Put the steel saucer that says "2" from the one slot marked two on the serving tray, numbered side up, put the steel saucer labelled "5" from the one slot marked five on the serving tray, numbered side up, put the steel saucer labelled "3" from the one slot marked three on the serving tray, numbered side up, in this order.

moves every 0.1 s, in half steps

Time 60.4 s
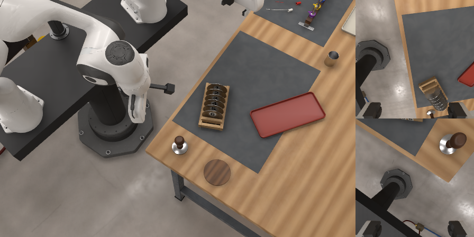C565 R465753388509599508495509401080e353654402 L541744471501599485575489435080e449653544

L500500500500500500460
R487498489 L494506485504504496460
R467494472 L484518462509510493460
R447488454 L474526443515518490460
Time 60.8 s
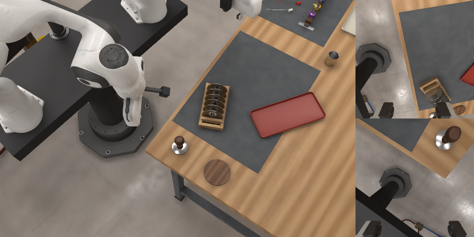C565 R460752383509599508495509400080e350653402 L538747465503599489571490430041e450653542

R437486447 L471530437520524486460
R434486445 L469532432522526484468
R432488444 L469532432522526484500
R432488444 L471532433522526484500
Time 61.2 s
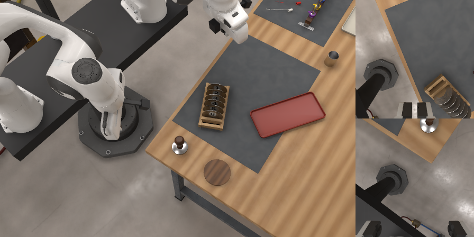C565 R445749371510599508495509400080e337652403 L532754451514599505555496417006e456652533

R432486444 L469530432522528484500
R434486443 L469532430522528484500
R432486444 L471532433522526484500
R432486444 L471532433522526484500
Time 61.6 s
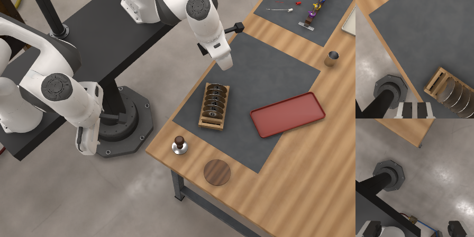C565 R430746359510599508495509401080e326653404 L526761436528594518537506407006e464654522

R432486442e452508499 L471532433520528482500
R434486443e444512482 L471532433520528482500
R434486443e438516473 L473534433520528484500
R432486444e437520471 L477538433520528484500
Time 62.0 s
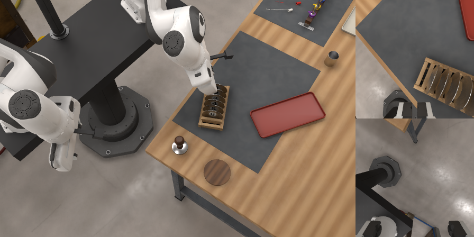C565 R415743346510599508495509400080e314655402 L520768421544587524518518403006e474658508

R434486445e437522471 L481544434518528482500
R439490449e444524474 L488546446514524483500
R450492458e456522479 L500546466511518487500
R469492475e473514487 L508534483507512493500
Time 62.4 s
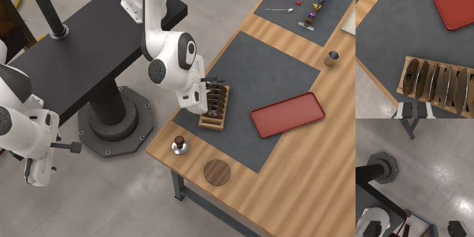C565 R403741336510599508495509401080e301660396 L518778411556579526505527404006e480666495

Re490506495
R498498500 L500502500
hold
hold
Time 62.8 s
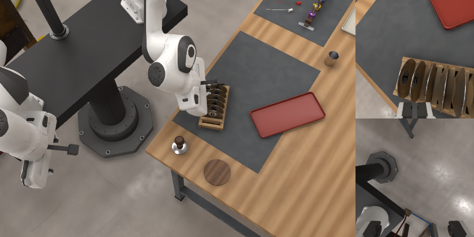C565 R402740336509599508495509401080e299661396 L518779410557578525504528404006e481668493

R502500500
hold
L502498502
hold
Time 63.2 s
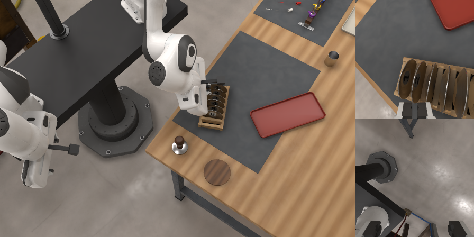C565 R402740336509599508495509400080e300661395 L519779410557578525504527404006e481667494

hold
hold
L497502506
L495504512498500500500
L501510512
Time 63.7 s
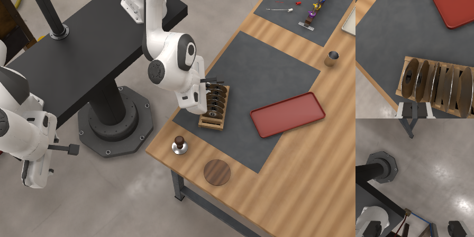C565 R402740336509599508495509400080e300661395 L518779412557578524504526404006e480667495

L509516507
L515524508
L517524508
L515520506
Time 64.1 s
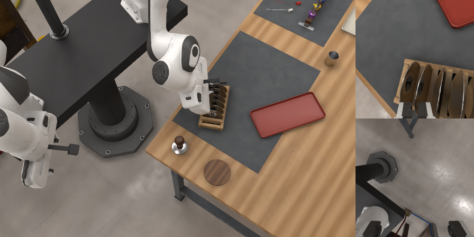C565 R402740336509599508495509400080e300661395 L521784414557578524504527404006e482668494

L512516503
L506508503
hold
hold
hold
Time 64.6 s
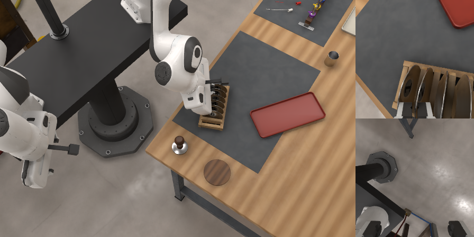C565 R402740336509599508495509400080e300661395 L522785414557578524504527404006e483669493

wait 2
L498500498
L498500496
L498500498
hold
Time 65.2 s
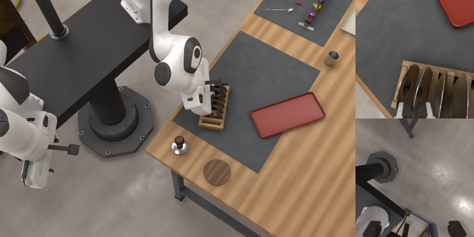C565 R402740336509599508495509400080e300661395 L522785414557578524504527404006e483669493

hold
hold
L500500500500500500494
hold
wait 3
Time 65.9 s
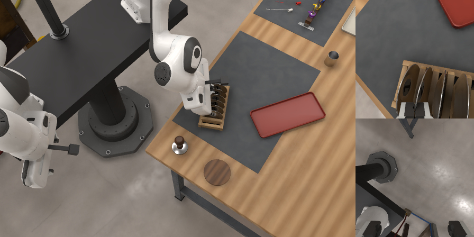C565 R402740336509599508495509400080e300661395 L522785414557578524504527404001e483669493

hold
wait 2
L502482500
L506462501
L510436503
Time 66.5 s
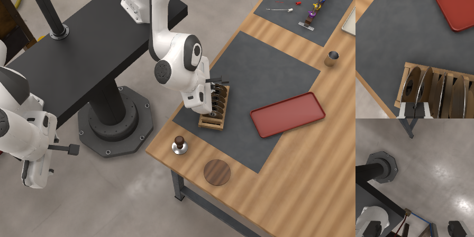C565 R402740336509599508495509400080e300661395 L523781414557578524504526404001e482667495

L518424504498500502500
L538424500492498503500
L561440496482496502500
L583472495474494503500
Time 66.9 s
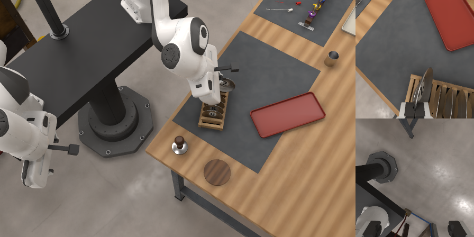C565 R402740336509599508495509401080e300661395 L531766414556581519505520402001e478662503

L595496492467492507500
L602514489467492509500
L600518487465492508500
L598520488465492510500
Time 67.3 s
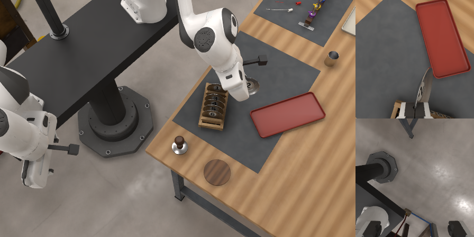C565 R402740336509599508495509400080e300661395 L552767411551586502511496401001e486664504

L602522489464490512500
L602522489466490512500
L600522489466492512500
L598522488466492514500
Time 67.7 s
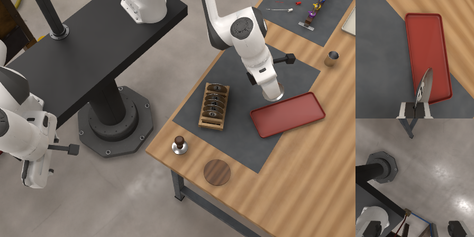C565 R402740336509599508495509400080e300661395 L573771409543589483519473406001e499671503

L598524488466490516500e579554511
L598526486468490517500e583564517
L598528488468492517500
L592536488468492517500
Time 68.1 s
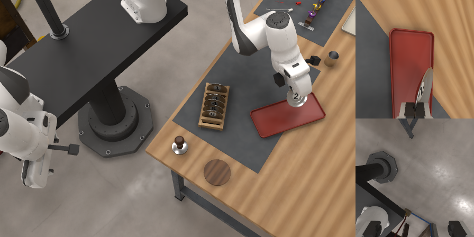C565 R402740336509599508495509400080e300661395 L595776406533588465530455416001e516684506

L581546491472492517500
L557550494478494514500
L531546495485496508500
L510528497492498503500
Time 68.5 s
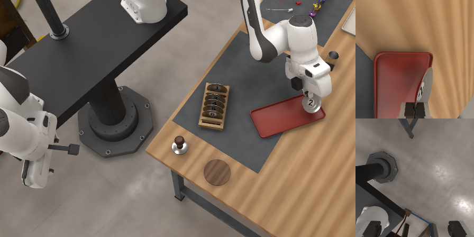C565 R402740336509599508495509400080e300661395 L608786405526584453539446425001e528700509

hold
L500500500
hold
hold
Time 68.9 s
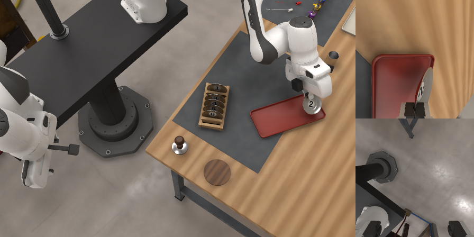C565 R402740336509599508495509400080e300661395 L608787405526584452539445426001e528701509

hold
L498514500
L498528502
L498532502
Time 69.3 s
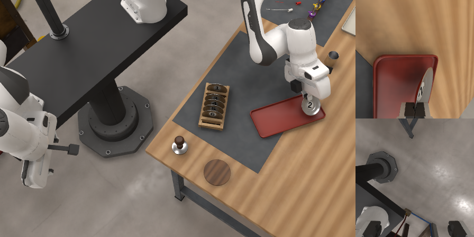C565 R402740336509599508495509400080e300661395 L608790405526584452540446426001e529702508

L500520502
L498510500
hold
hold
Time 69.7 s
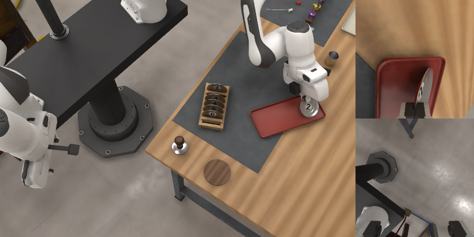C565 R402740336509599508495509400080e300661395 L608793405526584452539445426001e529704508

hold
L500500500500500500540
L500500500500500500540
L500500500500500500540
L500500500500500500540
L500500500500500500540
L500500500500500500535
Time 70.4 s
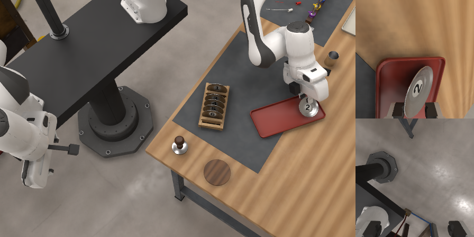C565 R402740336509599508495509400080e300661395 L608793405526584452539445426035e529704508

hold
hold
hold
hold
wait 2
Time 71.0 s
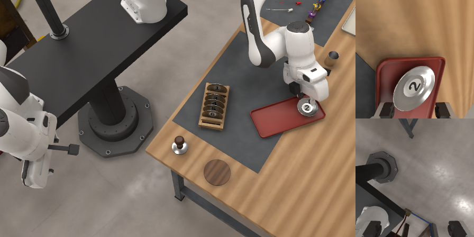C565 R402740336509599508495509400080e300661395 L608793405526584452539445426049e529704508

L497472508502500498460
L489444513507502495500
L461428512515504490500e459424504
L429440504524506484500
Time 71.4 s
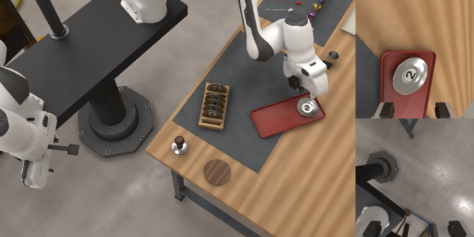C565 R402740336509599508495509401080e300661395 L604783407529585456536448423043e525694509

L408454496528508483500
L399470489530510483500
R500500500 L395486487532508483500
L393490485532508483500
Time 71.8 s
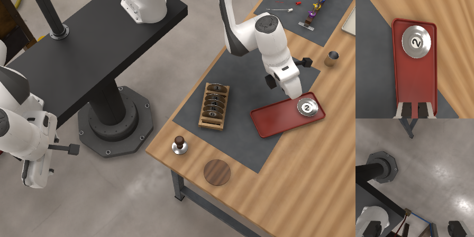C565 R402740336509599508495509400080e300661395 L583776406538588472525461411007e508678502

L391490482532508485500e436464479
L393494485532508487500
L391496482532508487500
R500500500 L388496480533510489500
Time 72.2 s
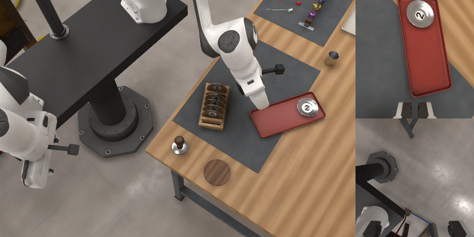C565 R402740336509599508495509401080e300661395 L560775402547588489516480403007e494671497

L389494480533508489500
L391494482533508489500
L387496482533508491500
L389496482533506493500
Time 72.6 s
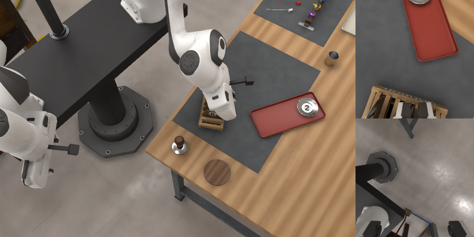C565 R402740336509599508495509401080e300661395 L536774398553585507508503400007e485669493

L393500483533506493500
L399508485533506493500
L424522492525504497500
L458530498514504498500
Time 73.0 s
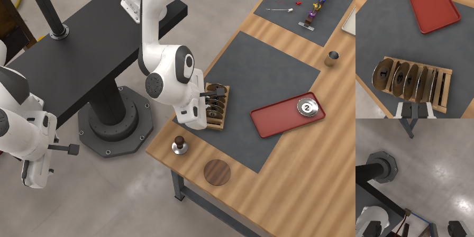C565 R402740336509599508495509400080e300661395 L515775395557579523505524403007e479672486

L484522502
L494508499502500500500
hold
L500500500
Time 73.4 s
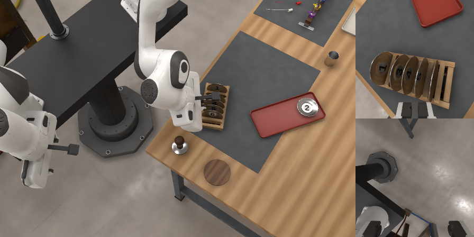C565 R402740336509599508495509400080e300661395 L513778395557578525504527404007e478674484

L500502502
L508510503
L515520506
L521528508
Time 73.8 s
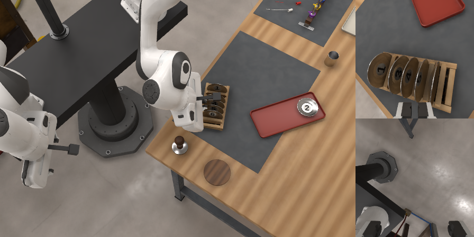C565 R402740336509599508495509400080e300661395 L515780396557578525504527404007e479674484

L521530508
L519526508
L513518507
L506508503
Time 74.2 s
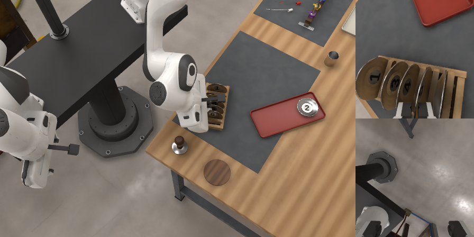C565 R402740336509599508495509400080e300661395 L519785398557578525504527404007e481676482

hold
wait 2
L500500500500500500493
hold
hold
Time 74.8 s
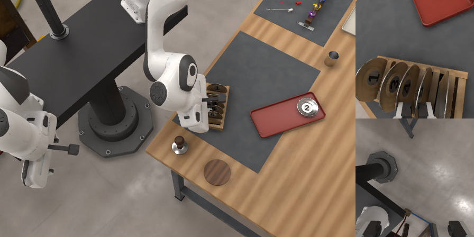C565 R402740336509599508495509400080e300661395 L519786398557578525504527404007e481676482

hold
hold
hold
hold
hold
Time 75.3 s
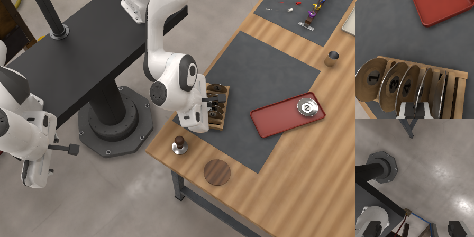C565 R402740336509599508495509400080e300661395 L519786398557578525504527404001e481676482

L504482500
L506462503
L510440503
L514430503498498502500
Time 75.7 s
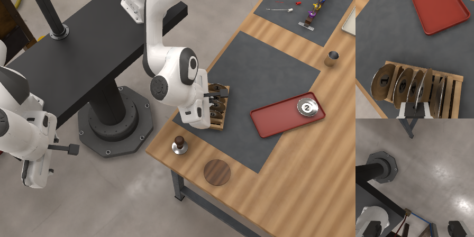C565 R402740336509599508495509401080e300661395 L521776398557578524504527404001e480673486

L530426503492498503500
L548438503483498504500
L568466501475496505500
L578494500469494507500
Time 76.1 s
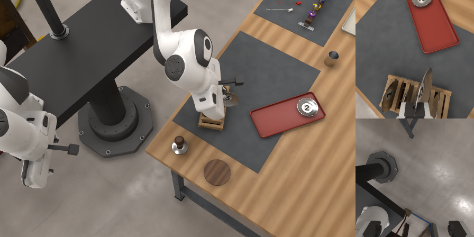C565 R402740336509599508495509401080e300661395 L532766398554583514506513401001e480667494

L582510501467494509500
L582516501465494510500
L580520501466494512500e545510515
L580522501466494512500
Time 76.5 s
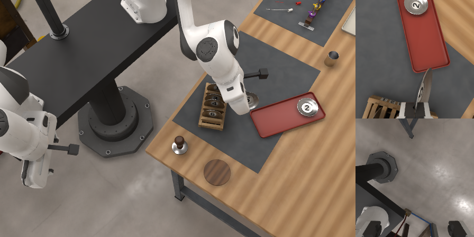C565 R402740336509599508495509401080e300661395 L550769399547588495511488401001e488668497

L581522499466494514500
L579522498468494515500
L581524499468494515500
L579524498468494517500
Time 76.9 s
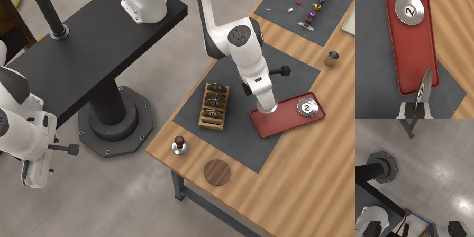C565 R402740336509599508495509400080e300661395 L567773398538589476518467407001e499673498

L579526498470494519500
L577530498470494519500
L572538500470494519500
L566544501472494519500
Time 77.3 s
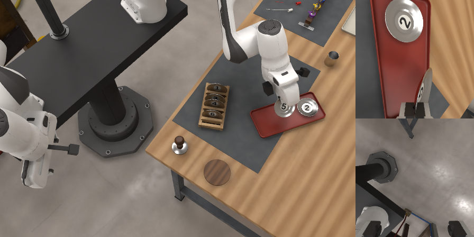C565 R402740336509599508495509400080e300661395 L583780398526587458528451417001e514683502

L548546501476494516500
L528544499483496510500
L508526497
L502510498
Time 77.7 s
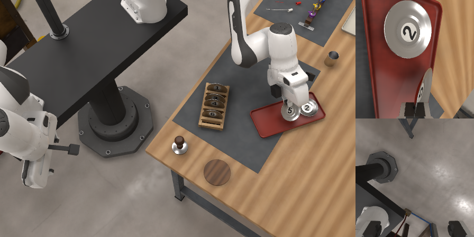C565 R403740336509599508495509400080e300661395 L589787398522584450533446423001e523694506

hold
hold
hold
hold
hold
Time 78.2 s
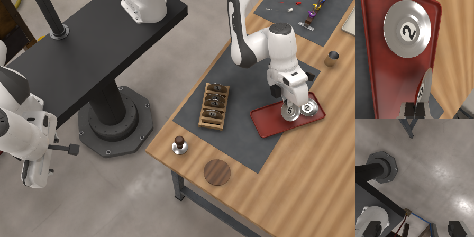C565 R402740336509599508495509400080e300661395 L589787398522584450533445423001e523694505

hold
L498500498
hold
hold
hold
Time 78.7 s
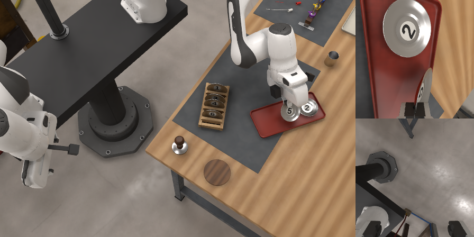C565 R402740336509599508495509400080e300661395 L589787398522584450533446423001e523694505

L500514500
L498528500
L498530500
L500518500
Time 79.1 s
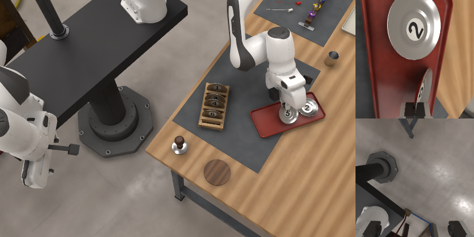C565 R402740336509599508495509400080e300661395 L588792398522584450533446423001e524696504

L500508500
hold
L500500500
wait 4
L502500502
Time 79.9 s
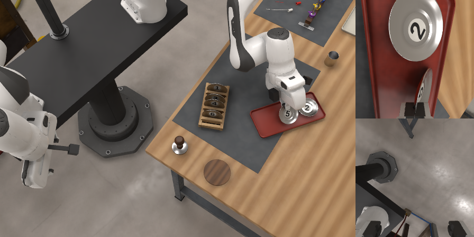C565 R402740336509599508495509400080e300661395 L588793398522584450533446423001e524697503

hold
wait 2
L500500500500500500540
L500500500500500500540
L500500500500500500540
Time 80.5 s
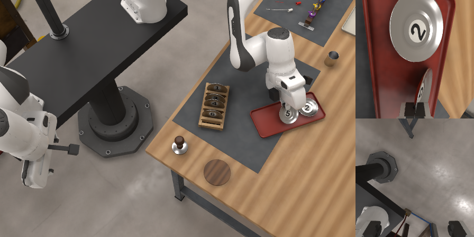C565 R402740336509599508495509400080e300661395 L589793398522584450533446423001e524697504

L500500500500500500540
L500500500500500500540
L500500500500500500520
hold
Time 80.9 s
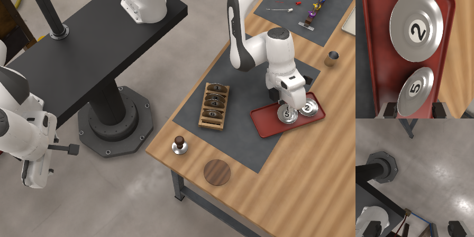C565 R402740336509599508495509400080e300661395 L589793398522584450533446423041e524697504

hold
hold
hold
hold
hold
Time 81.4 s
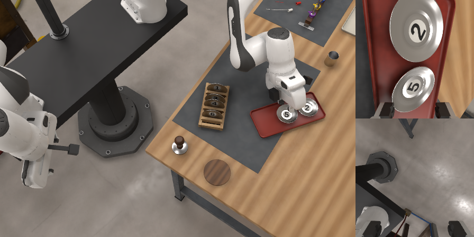C565 R402740336509599508495509400080e300661395 L589793398522584450533446423049e524697504

L497472508502502498460e495480512
L490446515509502495500e478454514
L470432517518504486500e450428499
L442442514526506481500
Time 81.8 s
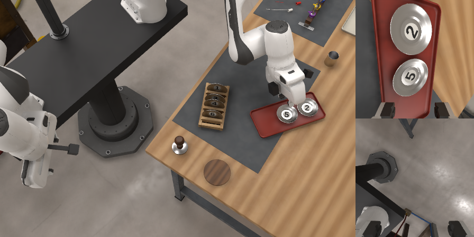C565 R402740336509599508495509401080e300661395 L586784401525586455529449419036e519688505

L422454512530506479500
R500500500 L412466511532506479500
L407480506534506482500
L405484506534506482500
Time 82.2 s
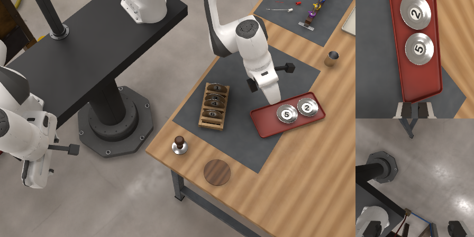C565 R402740336509599508495509400080e300661395 L567777403537589473518465408008e500673499

L403490504534506484500
L403492502536506484500
L403494502536508486500e454480495
L401494503536508488500e460486496
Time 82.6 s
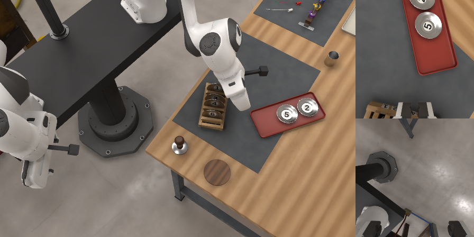C565 R402740336509599508495509401080e300661395 L546775403547588494510487401008e487667498

L403494504536506488500
L401496501538506488500
L403500504537504490500
L409506506535504492500
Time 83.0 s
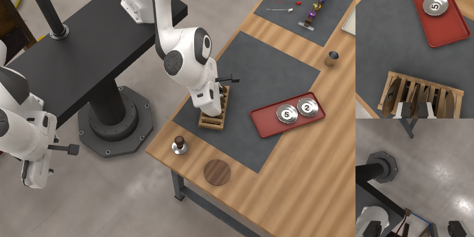C565 R402740336509599508495509400080e300661395 L526774404554583514505513401008e479666495

L433518509527504495500
L461526510519502496500
L485520508
L494508501
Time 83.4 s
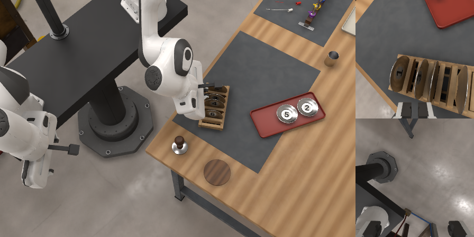C565 R402740336509599508495509400080e300661395 L516778406557578525504527404008e477668491

hold
hold
hold
hold
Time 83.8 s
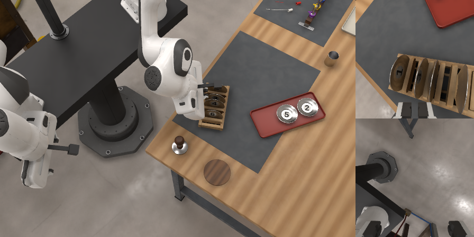C565 R402740336509599508495509400080e300661395 L516778406557578525504527404008e477668490

L508510505498500502500
L515520510
L521528510498500500500
L519530508
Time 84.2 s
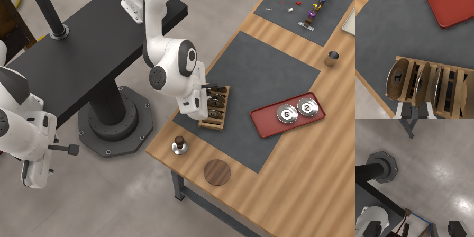C565 R402740336509599508495509400080e300661395 L519782408557579524504526403008e478669490

L515526508
L513518507
L506510503
hold
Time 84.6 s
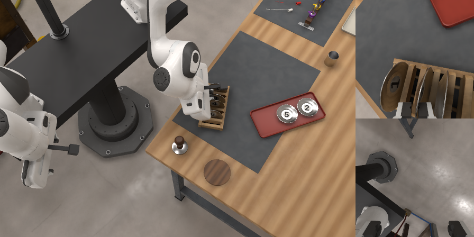C565 R402740336509599508495509400080e300661395 L521786409557579524504526403008e480670489

hold
hold
L500500500500500500492
hold
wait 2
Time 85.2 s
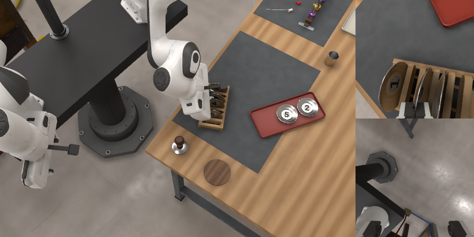C565 R402740336509599508495509400080e300661395 L521786409557579524504526403001e480670489

hold
hold
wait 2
L504480502
L508460503
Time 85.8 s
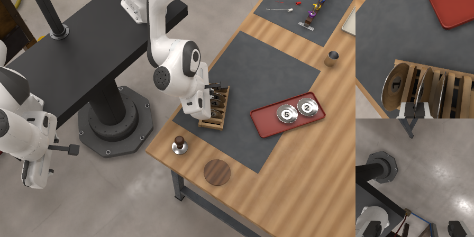C565 R402740336509599508495509401080e300661395 L522783409557579524504526403001e479670490

L512434503
L516422502498500502500
L530428497488498503500
L545450491477496506500
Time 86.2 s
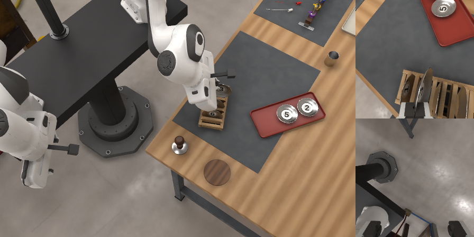C565 R402740336509599508495509401080e300661395 L527768409556581519504519402001e477664497

L558480482469494509500
L563500479465494510500
L563514477465494510500
L561520474464494512500
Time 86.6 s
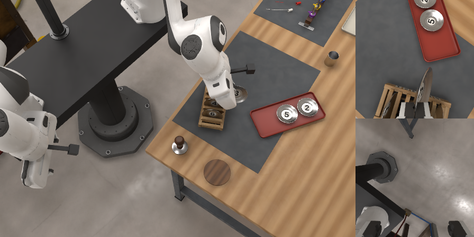C565 R402740336509599508495509400080e300661395 L540768404549587500509495401001e481664500

L559522474464494512500
L561524476464492514500
L561524476466492516500
L559526476466494516500
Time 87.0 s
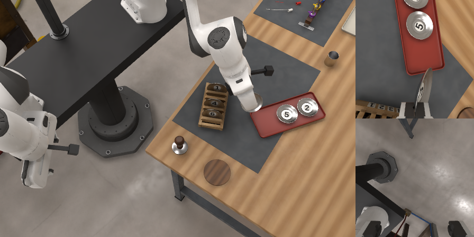C565 R402740336509599508495509400080e300661395 L553773399539590480517471406001e490668498

L555530474466494518500
L555534476468494519500
L553538477468494521500e574550504
L547542479468494521500e579556511
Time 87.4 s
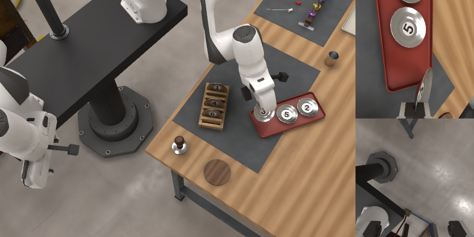C565 R402740336509599508495509400080e300661395 L565780393528587460527453416001e503677497

L538546484474494517500
L523546488480496514500
L509528493487498509500
hold
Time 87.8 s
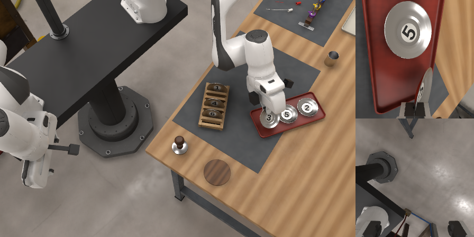C565 R402740336509599508495509400080e300661395 L570787392522584450534446423001e514687499

L496500498
hold
hold
L500500500
L502508500
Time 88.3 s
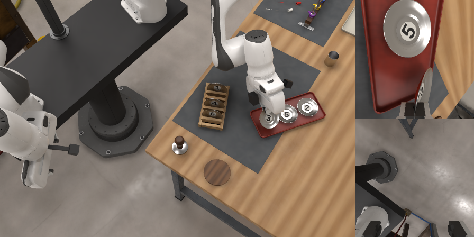C565 R402740336509599508495509400080e300661395 L569787391522584450533446423001e515687499

L502520502
L502528502
L502524502
L502514502
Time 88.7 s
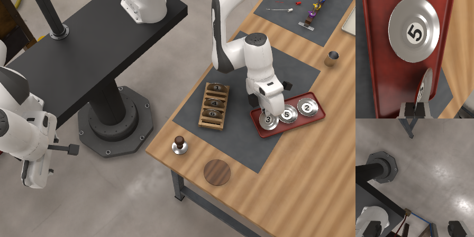C565 R402740336509599508495509400080e300661395 L570792392522584450533446423001e516690497

L500506500
hold
hold
hold
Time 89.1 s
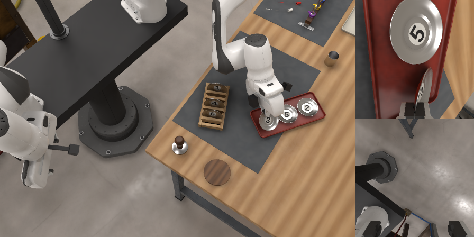C565 R402740336509599508495509400080e300661395 L570793392522584450533446423001e516690497

L500500500500500500540
L500500500500500500540
L500500500500500500540
L500500500500500500540
L500500500500500500540
L500500500500500500522
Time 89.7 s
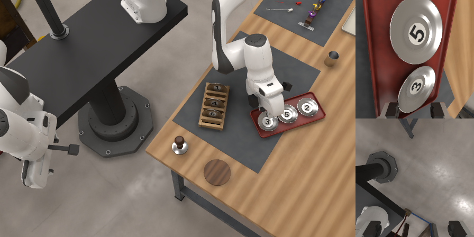C565 R402740336509599508495509400080e300661395 L570793392522584450533446423041e516690497

hold
hold
hold
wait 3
L497476508
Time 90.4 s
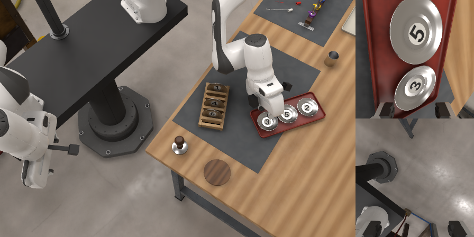C565 R402740336509599508495509400080e300661395 L570793392522584450533446423049e516690497

L492452517
L489426527
R500500500 L484420533
L486416537
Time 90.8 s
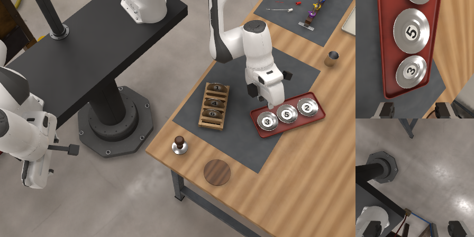C565 R402740336509599508495509401080e300661395 L567779397522584450533445423049e511680505

L484422537
L487438531e479460550
L489454523
L497478512
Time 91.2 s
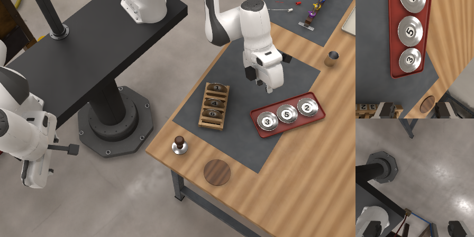C565 R402740336509599508495509401080e300661395 L564765404522584450533445423049e506670514

L498492504
hold
hold
hold
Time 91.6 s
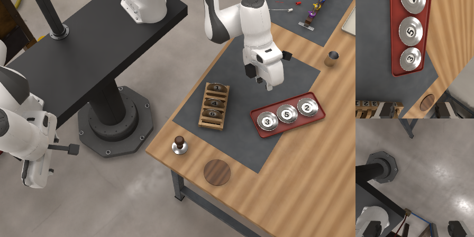C565 R402740336509599508495509400080e300661395 L564764405522584450533446423049e505670515

hold
L500500498
hold
L500500498
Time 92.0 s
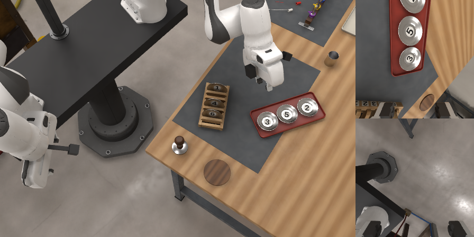C565 R402740336509599508495509400080e300661395 L564764404522584450533446423049e505670515

hold
hold
hold
hold
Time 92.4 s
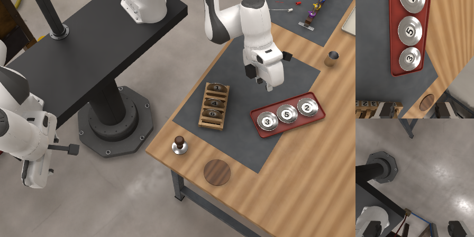C565 R402740336509599508495509400080e300661395 L564764404522584450533446423049e505670515

hold
hold
hold
hold
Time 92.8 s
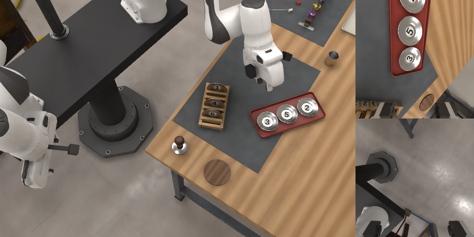C565 R402740336509599508495509400080e300661395 L564764404522584450533446423049e505670515

done
